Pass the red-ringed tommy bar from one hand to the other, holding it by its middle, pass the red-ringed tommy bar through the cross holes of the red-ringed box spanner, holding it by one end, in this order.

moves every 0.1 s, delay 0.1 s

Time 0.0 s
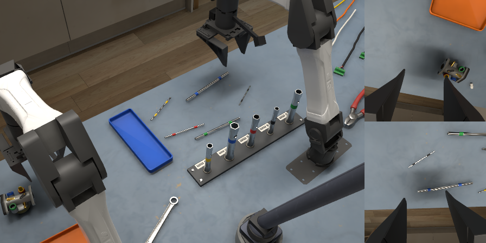C550 R539704472500600498422499437075 L425705379502600500423501436075

hold
R498497498501503504500 L504498503502504500500
R495491494501507510494 L511496509504509501495
R492486487502511516500 L521496515506516501500
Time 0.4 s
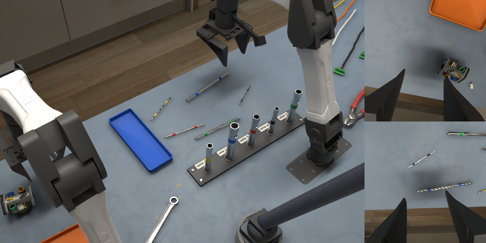C550 R539704472500600498422499438069 L425705379502600500423501437070

R492479481502515521496 L531497521507522501497
R491474478503518524500 L538497525508526500500
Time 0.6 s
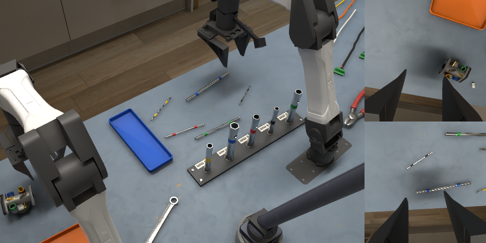C550 R539703469495600497420494441065 L427706380502600501419502442067

R490474476502519525496 L539497527509528500496
R490476475501520526500 L539498527509529500500
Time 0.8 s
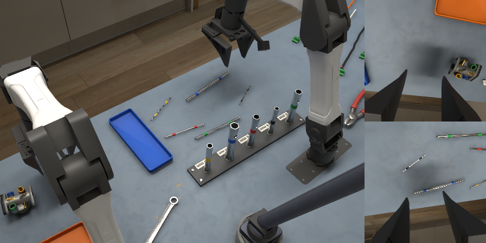C550 R539699466485599500416487447061 L434706384502600503412503452063

R489478474500520526496 L540500526509530499497
R489478475499521526500 L540502528508530499500
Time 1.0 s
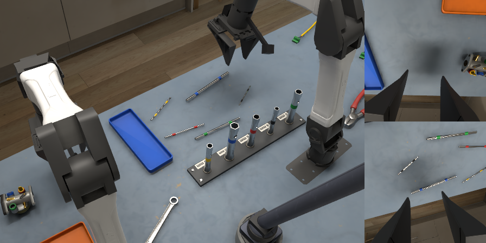C550 R539696461475597502414479454057 L439706388503600505407505465060

R488477476500521527496 L539506532507530499497
R489476477500521527500 L539507533506530499500
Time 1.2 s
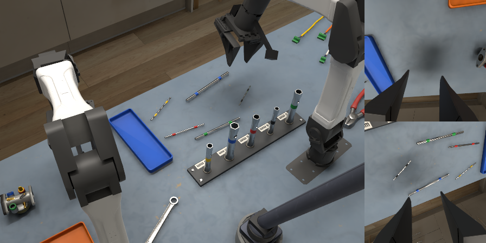C550 R538694457465594505413470461053 L446707391505600507403506478057

R490475477499521527496 L540509532506530498496
R490474477499520526500 L540509532505531498500
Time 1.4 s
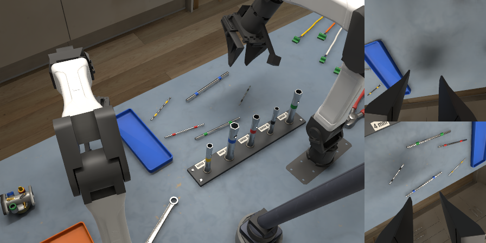C550 R538691453456589509414460469049 L452707395506599509401507492053

R489474476499519526496 L540508532506530498497
R489475475498519526500 L540506532506531498500
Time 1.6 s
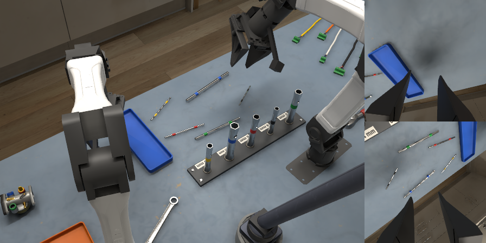C550 R538688449447584514416451476045 L458709399508599509400508506050

R491475475498519526497 L542505532507531498496
R493476478498520525500 L542506531507531498500
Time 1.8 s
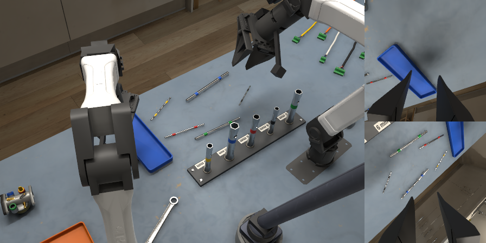C550 R538685445439577519421442483042 L464709402510599510402508520046

R493477480499520523497 L543507531507531498497
R494479482499518521500 L543507529505531498500
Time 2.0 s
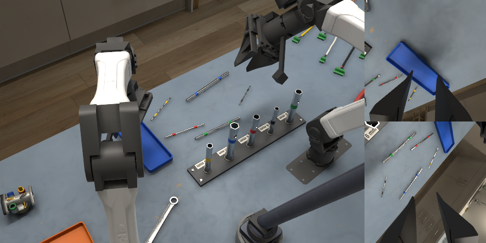C550 R538682441433570525426433489039 L470709406512599511406508534043

R495481485499517518500 L543507526503531498497
R496485489499515516500 L543506525503531498500
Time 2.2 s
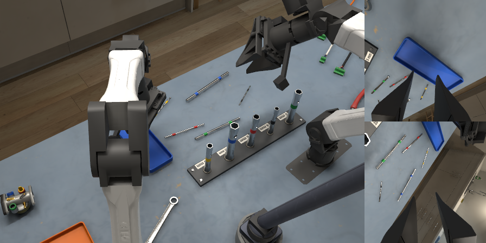C550 R537679437428563529433426494039 L477710410514598512412507547040

R497489492499512513500 L542506522502531498496
R498493495499510509500 L542506520502531498500
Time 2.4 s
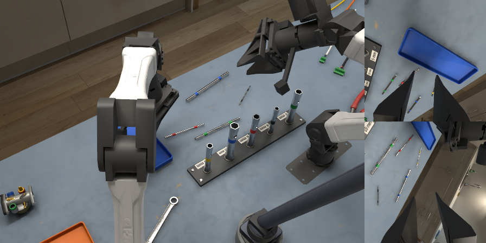C550 R537676434425557533439421497039 L483710414516598512420506559036

R498496500499507506500 L542507520502531498497
L542508521503530498500
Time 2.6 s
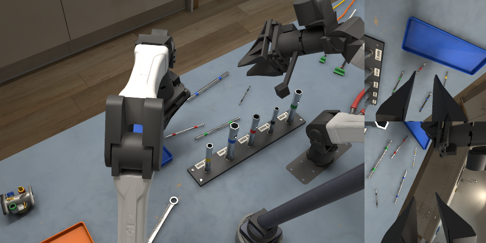C550 R537675432424554535442419499039 L489711417518598512429505570033

L541510522503529498500
L538514524505526499500
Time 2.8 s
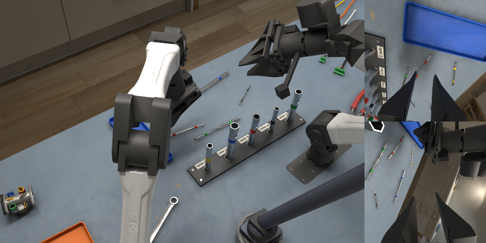C550 R537674433424553537443418501039 L496711420521597512439504579033

L535521527506523499500
L526529520503516499500
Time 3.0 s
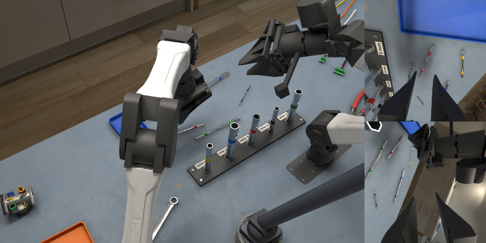C550 R537674433424553537444417501039 L501712424522597512449502586033

L516538511500510499500
L508536505498505499500
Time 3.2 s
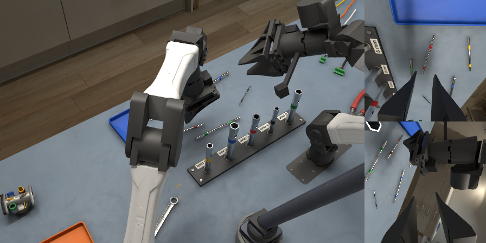C550 R537674433424553537444417501039 L505715426523597511455501590033

L504527501
hold
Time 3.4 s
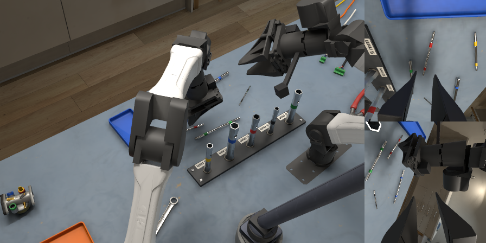C550 R537674433424553537444417501039 L506719426524597510457501590033

hold
L502514501499501500496
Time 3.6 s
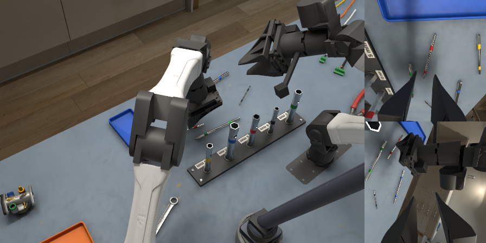C550 R537674433424553537444417501039 L506720426524597510457501590033

L498521500498500499500
L494528500497499498497
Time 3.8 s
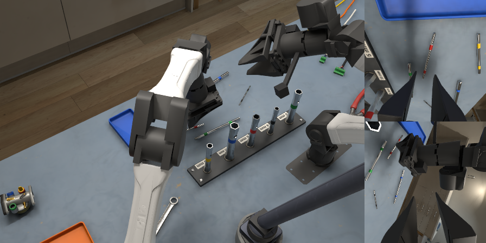C550 R537674433424553537444417501039 L506720427524597511457501590029

L492531500
L492530501497499497500
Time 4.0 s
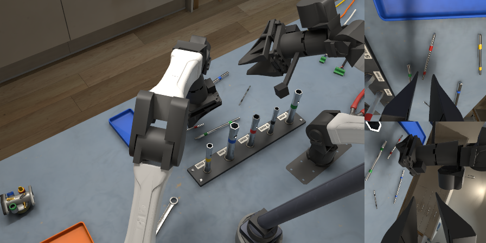C550 R537674433424553537444417501039 L505723426524597510456502590027

L495528502
L501526500498500498500
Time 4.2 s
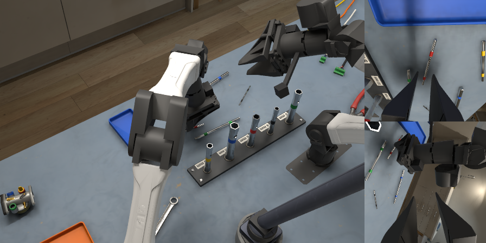C550 R537674433424553537444417501039 L504726426525596509455503589027

L505526499
L506525498498500499500
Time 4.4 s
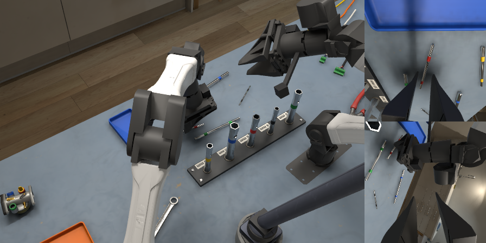C550 R537674433424553537444417501039 L504728427525596509455503589027

L505524497
L504523497497500499494
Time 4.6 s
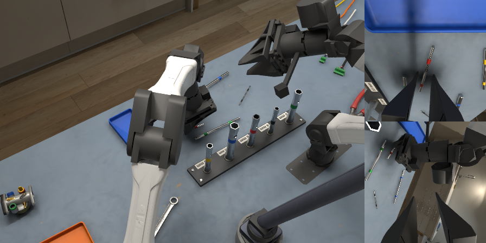C550 R537674433424553537444417501039 L504729427525596509455503589027

L503524496
L503524498498500500479
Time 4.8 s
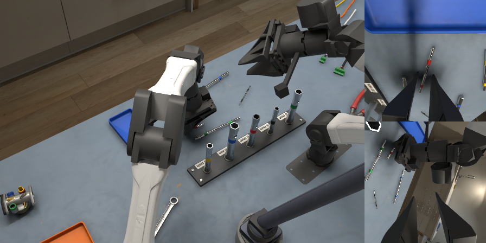C550 R537674433424553537444417501039 L504729426526596509455504589021

hold
hold
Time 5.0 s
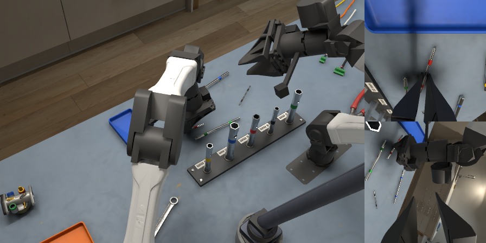C550 R537674433424553537444417501039 L504729426526596509455504589005

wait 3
L499501497499500499500
L496477496500498497500
L494452495500493493500
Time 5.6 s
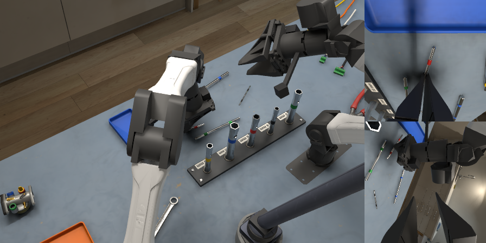C550 R537674433424553537444417501039 L504729426526596509455504589005

L493432492500488488500
L492425491500482484500
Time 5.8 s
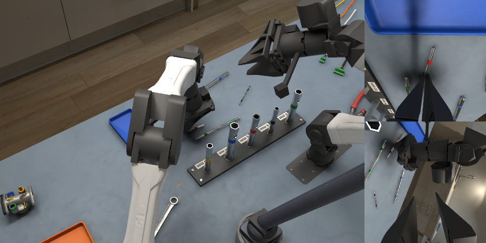C550 R537674433424553537444417501039 L503726425528596507452508588005

L491430490500477481500
L493444488498475480500
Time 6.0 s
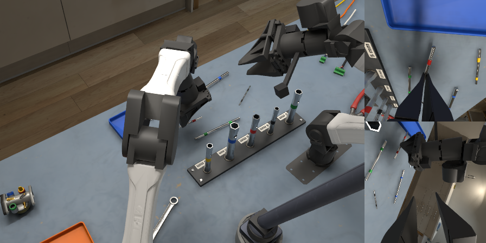C550 R537674433424553537444417501039 L501715425534593512445509583005

L498459488495475478500
L504466493494476478500
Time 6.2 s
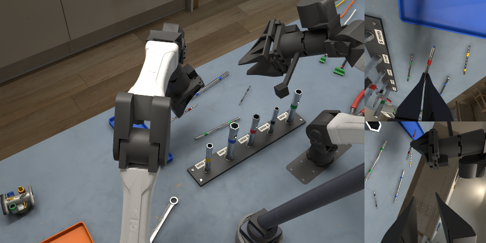C550 R537674433424553537444417501039 L499708424540590517437514576005

R497503503 L510468499494476477500
R488507509501502501500 L517474507493476478500
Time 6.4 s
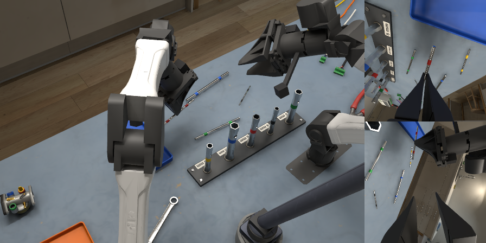C550 R537674433424553537444417501039 L498706424546587517431523568005

R478513515501503501500 L523479514492477478500
R467522520500502500500 L530478520494477479500
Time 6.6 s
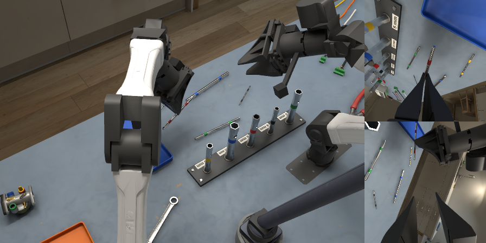C550 R535675433423552537444417501039 L500704424551584518426532559005

R461529524499503499500 L535478525495478479500
R461529525500503500500 L534483524494480480500
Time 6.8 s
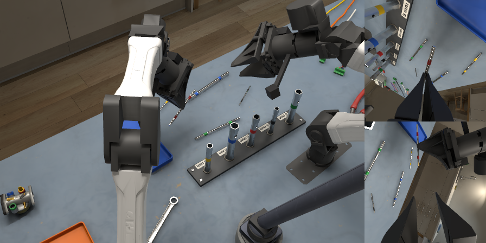C550 R530680436425555536442419503039 L504700426556579523424539552005

R464526523501502501500 L531485521494483482500
R469522519501502502500 L526480515497486485500
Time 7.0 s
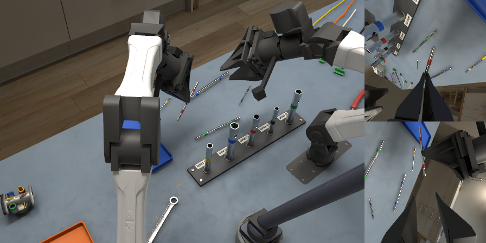C550 R525686438426558535440420504039 L507698429560576526423546544005

R475516515502502502500 L522474510499489488500
R482509510 L516475506501493491500
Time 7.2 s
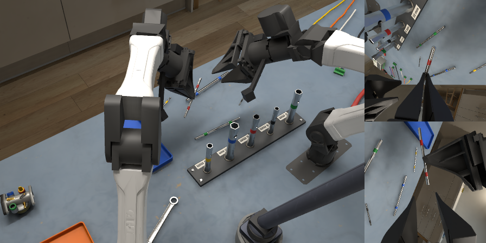C550 R522690441427558535439421505039 L510697430562573528423551538005

R488503507502501503500
hold
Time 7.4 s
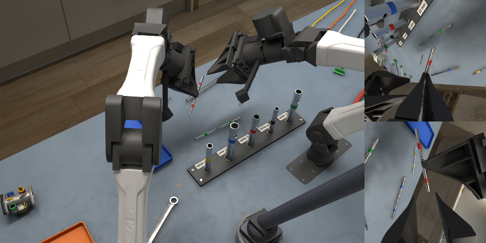C550 R520690441426557536440420504039 L511696431563572529423554535005

hold
R498502502500501501500
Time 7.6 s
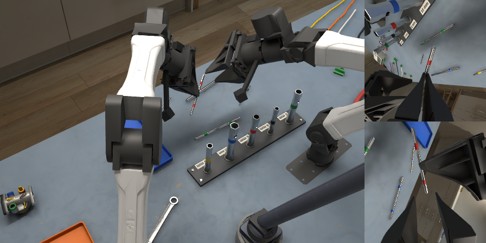C550 R519690442426556536441419503039 L512695431564572529423554534005

R497503502
R492506504500502501500
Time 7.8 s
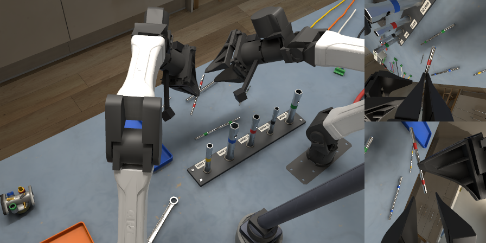C550 R519689442426556537441419503039 L512695431564572529423554534005

R486509507
R483512507501503501500
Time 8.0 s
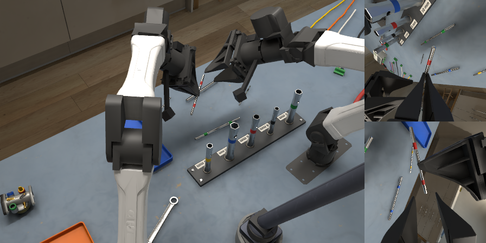C550 R518690442426556537441419504039 L512695431564572529423554534005

R482514507
R485512505
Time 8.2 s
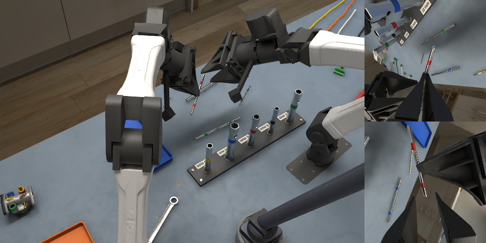C550 R516692443426557537440420504039 L512695431564572529423554534005

R487510505501502501486
R490507505
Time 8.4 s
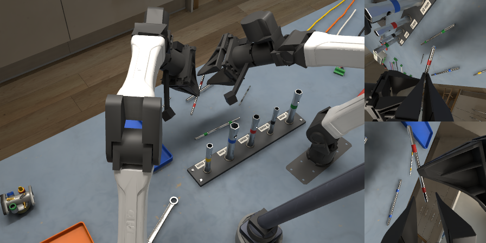C550 R514694443427557537440420504026 L512695431564571529423554534005

hold
hold
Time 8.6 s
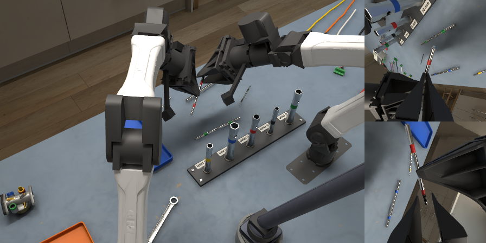C550 R513694444427556538441420504025 L512695431564571529423554534005

R497503501
hold
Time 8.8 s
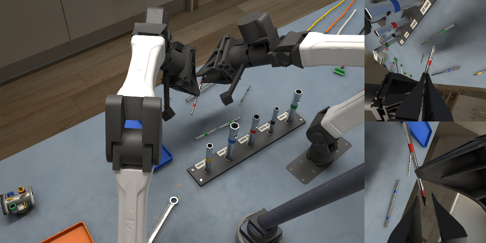C550 R513694444426556538441419504025 L512695431564571529423554534005

R498504500499501500475
hold
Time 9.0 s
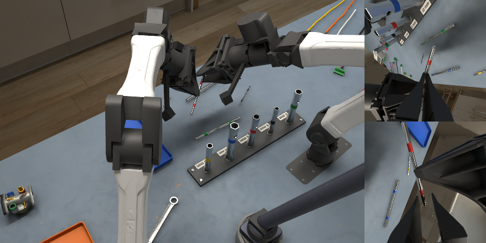C550 R512694445426555538441419504025 L512695431564571529423554534005

hold
hold
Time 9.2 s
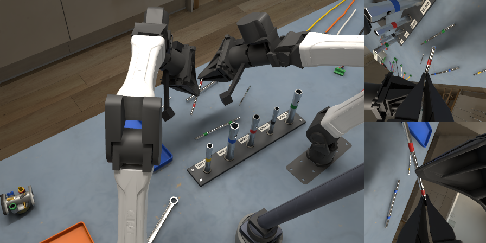C550 R513694445427556539441419504005 L512695431564571529423554534005

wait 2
L505483501504500497522
hold
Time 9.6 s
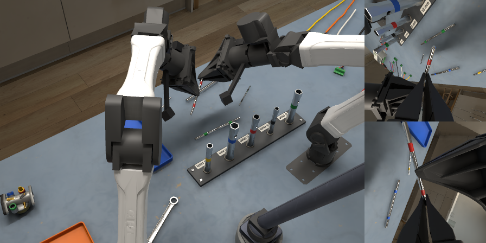C550 R513694445427556539441419504005 L512695431564571529423554534009

hold
hold
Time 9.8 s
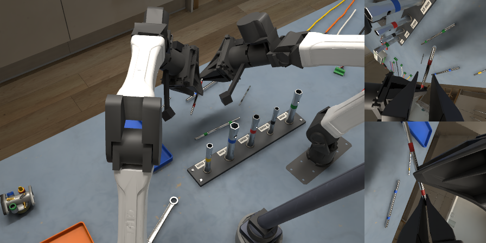C550 R513694445427556539441419504005 L512695431564571529424555534027

R500505499500497500500 L499479499505501498500
R504510498499492499500 L489471495506502499500
R508513498498486497500 L485473496508505501500
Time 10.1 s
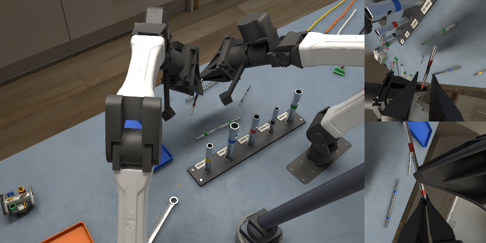C550 R513695445426556538441420504005 L511695431564571529424555534027

R509514499497480494500 L490485500510510503500
R510515499495477492500 L496495507514514505500
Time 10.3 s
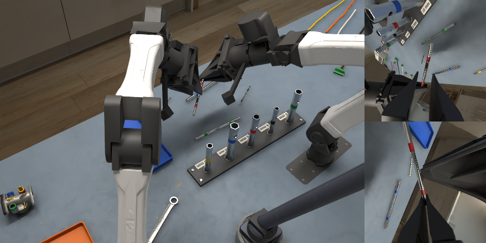C550 R514697446426558534439421501005 L509693431564571530424553537027

R509513496493473491500 L505502513518518507500
R507508495493471492500 L510508517519520508500
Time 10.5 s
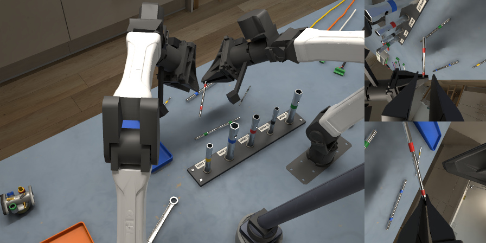C550 R516700447427563525435424499005 L509692432564571530425549545027

R508507494492470492500 L513513518520521509500
R510510492492470492500 L514518519520521509500
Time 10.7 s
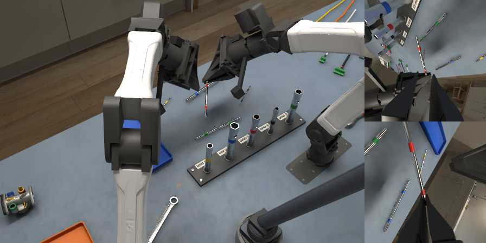C550 R516701448427566515432427493005 L510692433565570531428542555027

R512512492491470492500 L513522517519521509500
R513512492490470492500 L511523517519520509500
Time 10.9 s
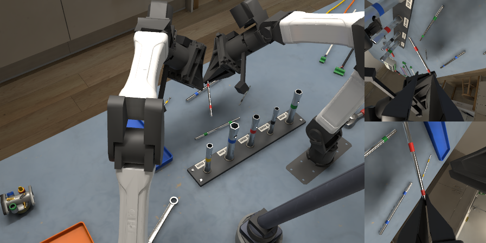C550 R517703449429570504430430487005 L513693435565569531432535565027

R513511493490471492500 L510523516518519509500
R512510494490472492500 L509524514516518508500
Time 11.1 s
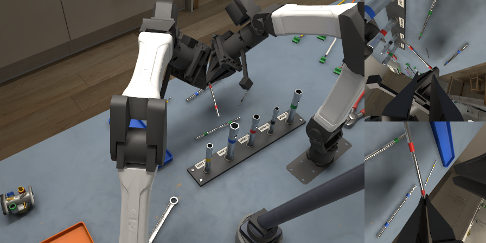C550 R518705449432573493429432481005 L515695436566569531437527573027

R513509495490473492500 L508522513514516508500
R513509494491474492500 L507520512512514507500
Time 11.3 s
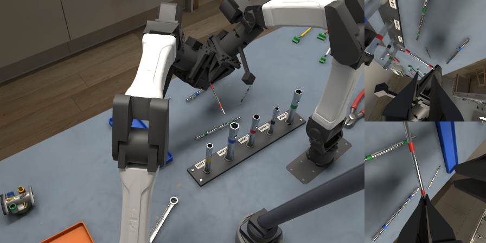C550 R519707450437576483429435475005 L516696438566568531443520579027

R512510494493477491500 L505519511509511506500
R515507487495481492500 L504518509507508505500
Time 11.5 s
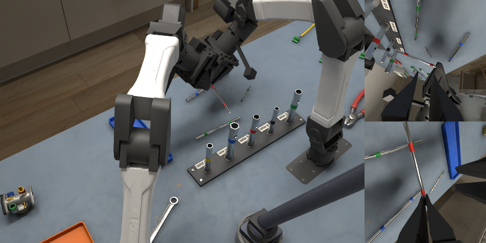C550 R520708451442578474429437469005 L517697439566568531447514583027

R520501479497485493500 L502517507
R521497476499490495500
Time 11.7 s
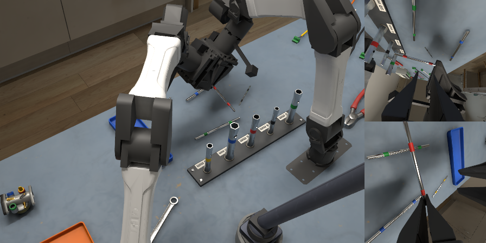C550 R521709449447579469429438465005 L517697440566568531449511585027

R516497480501495497500
R511497484503498498500 L500513503500502502500
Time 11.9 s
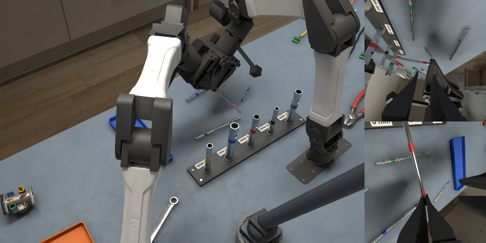C550 R524709446449579466430439463005 L517698440566568531449510586027

R509497487
hold
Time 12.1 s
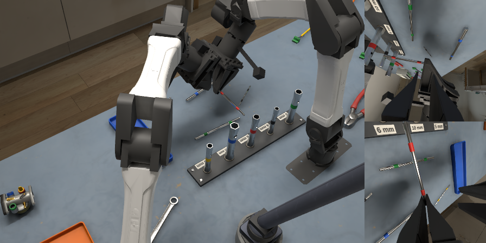C550 R525709444450580467429440462005 L517698440566568531450509586027

R503499495
hold
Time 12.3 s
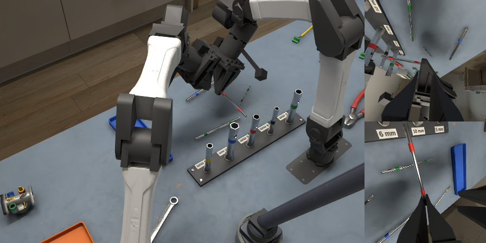C550 R526709443450580467429440462005 L517698440566568531450509586027

hold
R501499498
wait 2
R502498495502500500500
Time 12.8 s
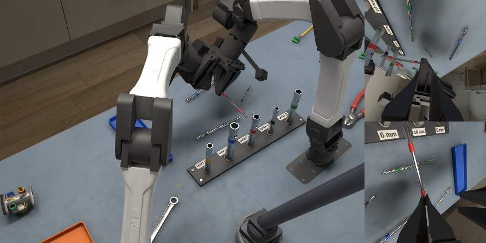C550 R526709443451580467429441462005 L517698440566568531450509586027

R504498493502500499500
R505499490
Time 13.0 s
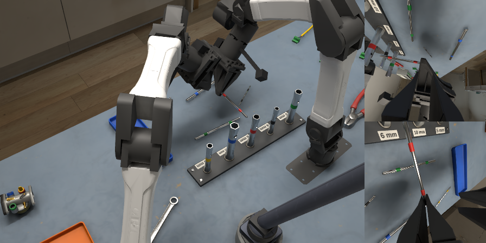C550 R526709443451580467429441462005 L517698440566568531450509586027

R505499489502500498500
R504500491
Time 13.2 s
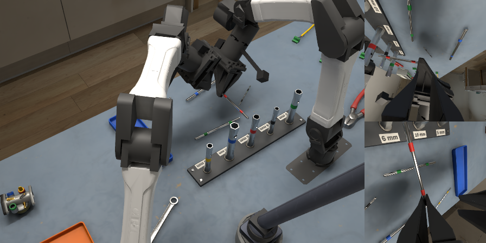C550 R527709441451581467429441462005 L517698440566568531450509586027

R503500493
R503500495502500499500
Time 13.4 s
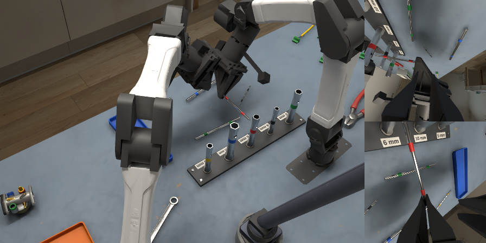C550 R527709440452581467428442461005 L517698440566568531450509586027

hold
R502499497
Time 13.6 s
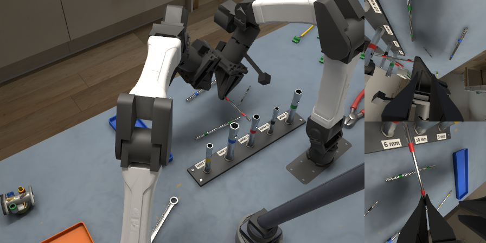C550 R528710440452581467428442461005 L517698440566568531450509586027

hold
hold
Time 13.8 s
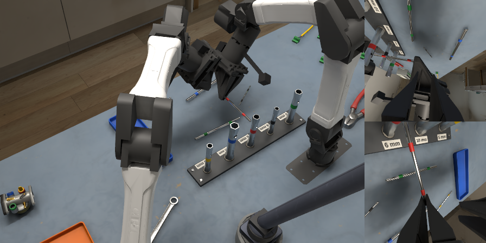C550 R528710440453582467428442461005 L517698440566568531450509586027

R501499497501500500500
R502499496
R503499495
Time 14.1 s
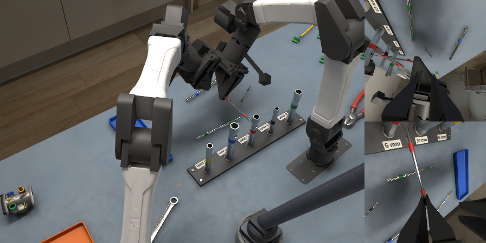C550 R528710439453582467428442461005 L517698440566568531450509586027

R504499494501501499500
R504498494
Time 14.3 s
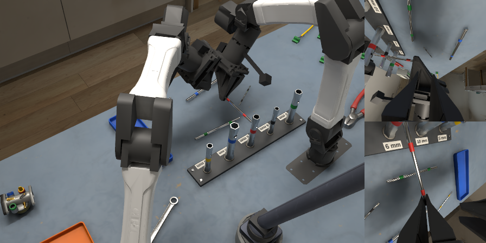C550 R529710439453582466428442461005 L517698440566568531450509586027

R505498493502501499500
R505498492502500498500
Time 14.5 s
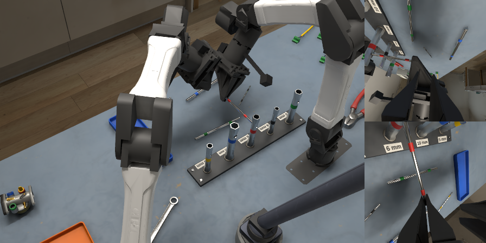C550 R529710438453582467428443462005 L517698440566568531450509586027

R505499492503500498500
R506499491502500497500
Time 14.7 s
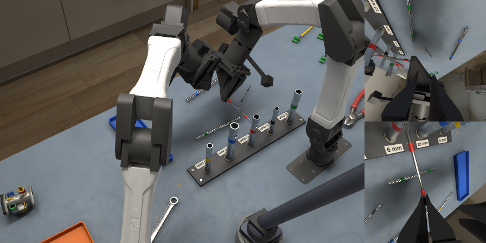C550 R529709438453582467427443461005 L517698440566568531450509586027

R507500490502500497500
R507500490502501497500
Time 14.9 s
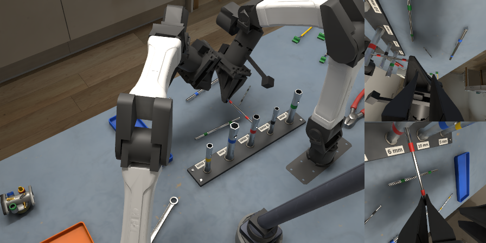C550 R530709436454583468427444460005 L517698440566568531450509586027

R508500489502501497500
R508500489502501497500
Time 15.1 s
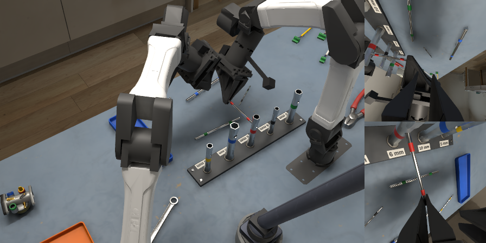C550 R531710435455583468427445460005 L517698440566568531450509586027

R508500490502500497500
R506500492
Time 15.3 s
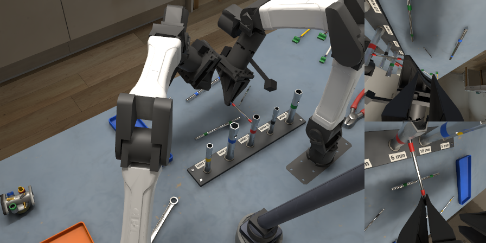C550 R532710434456584469426446460005 L517698440566568531450509586027

hold
hold
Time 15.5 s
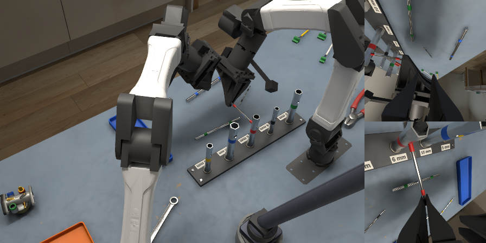C550 R532710433456584469426447459005 L517698440566568531450509586027

hold
R506500492501501498500
R509500488
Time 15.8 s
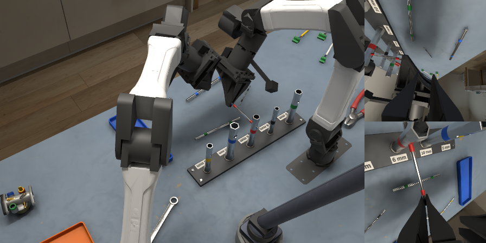C550 R532710433456585469426447459005 L517698440566568531450509586027

R511500484502501498500
R512499483502501498500
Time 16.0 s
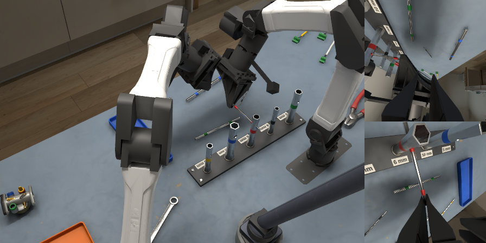C550 R534710431457585470425447459005 L517698440566568531450509586027

R512499483
R512500484501501498500
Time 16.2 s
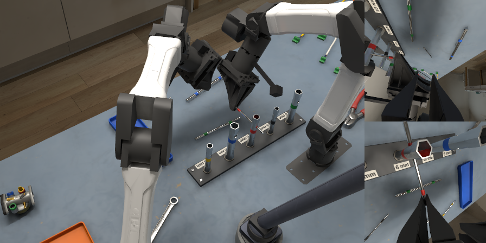C550 R535709429457585471425448459005 L517698440566568531450509586027

R512500483
R512501483
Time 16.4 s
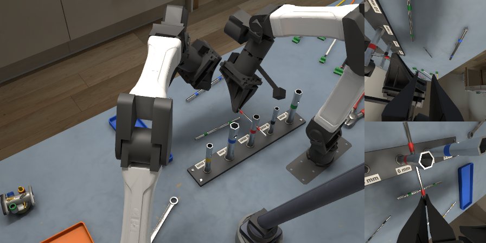C550 R537710427458586471425449458005 L517698440566568531450509586027

R510501486
hold
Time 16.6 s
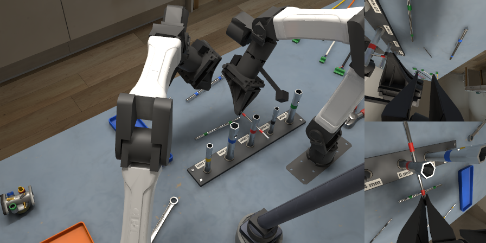C550 R538710425457586471425449458005 L517698440566568531450509586027

hold
hold
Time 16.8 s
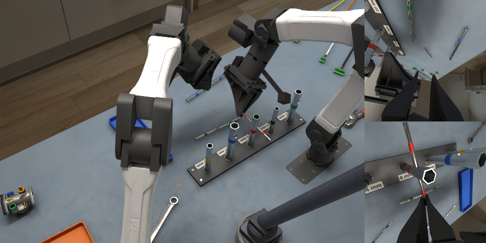C550 R539710424457586471425449458005 L517698440566568531450509586027

R504501496500501499521
hold
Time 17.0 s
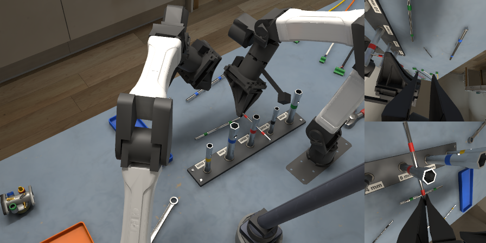C550 R539710424457586471425449459018 L517698440566568531450509586027

hold
R503501497500500499500
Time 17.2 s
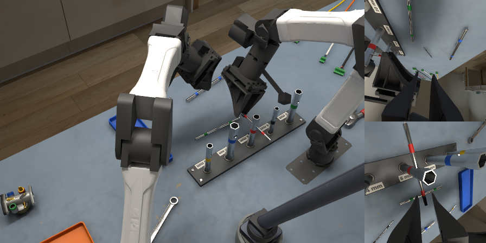C550 R539710424457586471425449459026 L517698440566568531450509586027

R502499499500500499504 L498509502499500501500
R499493508500500500500 L487495502502498501500
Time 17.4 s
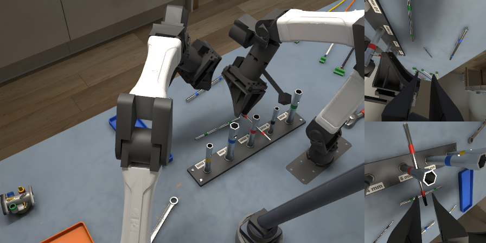C550 R539710424457586471425449459030 L517698440566568531450509586027

R497485520500500502507 L472479502506494501500
R499475532503503504500 L458469503508491501500
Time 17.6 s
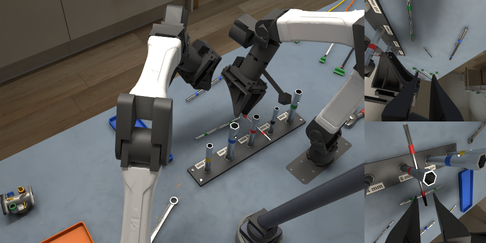C550 R539709425458586471424449459037 L516698440566568532449509586027

R503469541507508507505 L444459505510488501500
R510470537508510507500 L441449508512488500500
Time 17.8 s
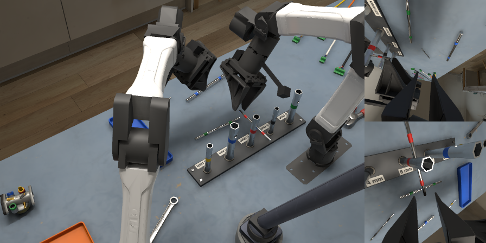C550 R538705432454585476424448460042 L509696440564568536445509583027

R514474528506510506503 L447448507512489500500
R514477521505509505500 L459457504510492499500
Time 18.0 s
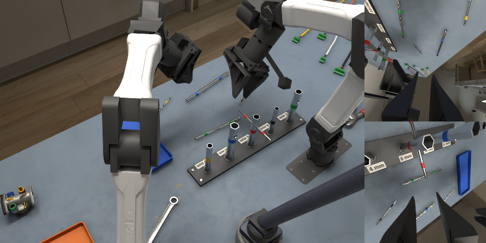C550 R540702438451585482423448464045 L499689442561566544439504579027

R510481516504507505500 L472464501508494499500
R506485511503505504500 L483472499
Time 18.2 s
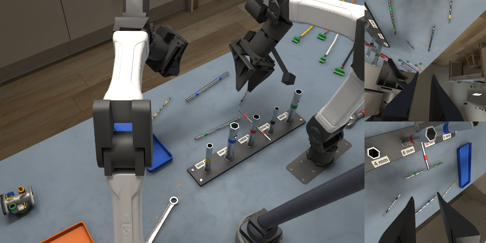C550 R542700441449585486422447466045 L494686443559564548435502576027

hold
hold
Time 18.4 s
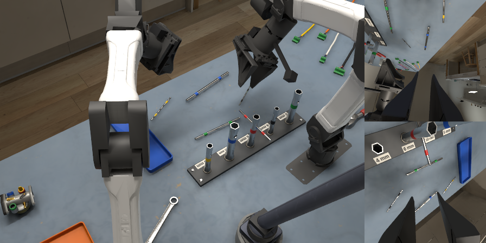C550 R543699442448584488422447468045 L492685443558564550434502575027

hold
hold
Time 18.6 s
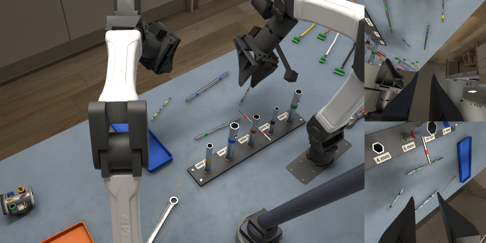C550 R543699442448584488422447468045 L492685443558564550434502575027

hold
hold
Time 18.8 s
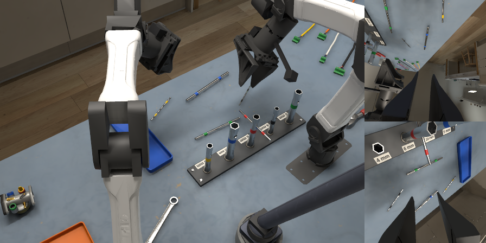C550 R543699442448584488422447468045 L492685443558564550434502575027

hold
hold
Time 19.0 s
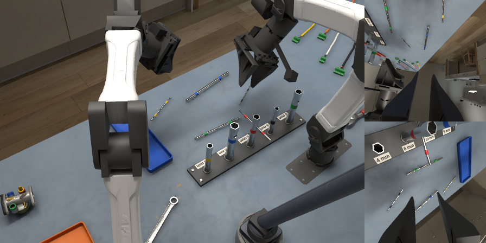C550 R543699442448584488422447468045 L492685443558564550434502575027

hold
hold
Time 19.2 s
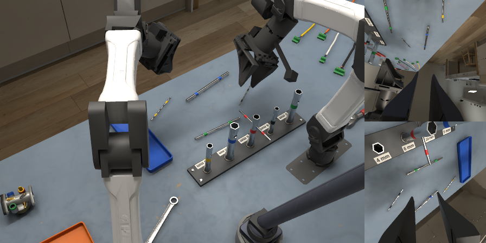C550 R543699442448584488422447468045 L492685443558564550434502575027

L502481497
done
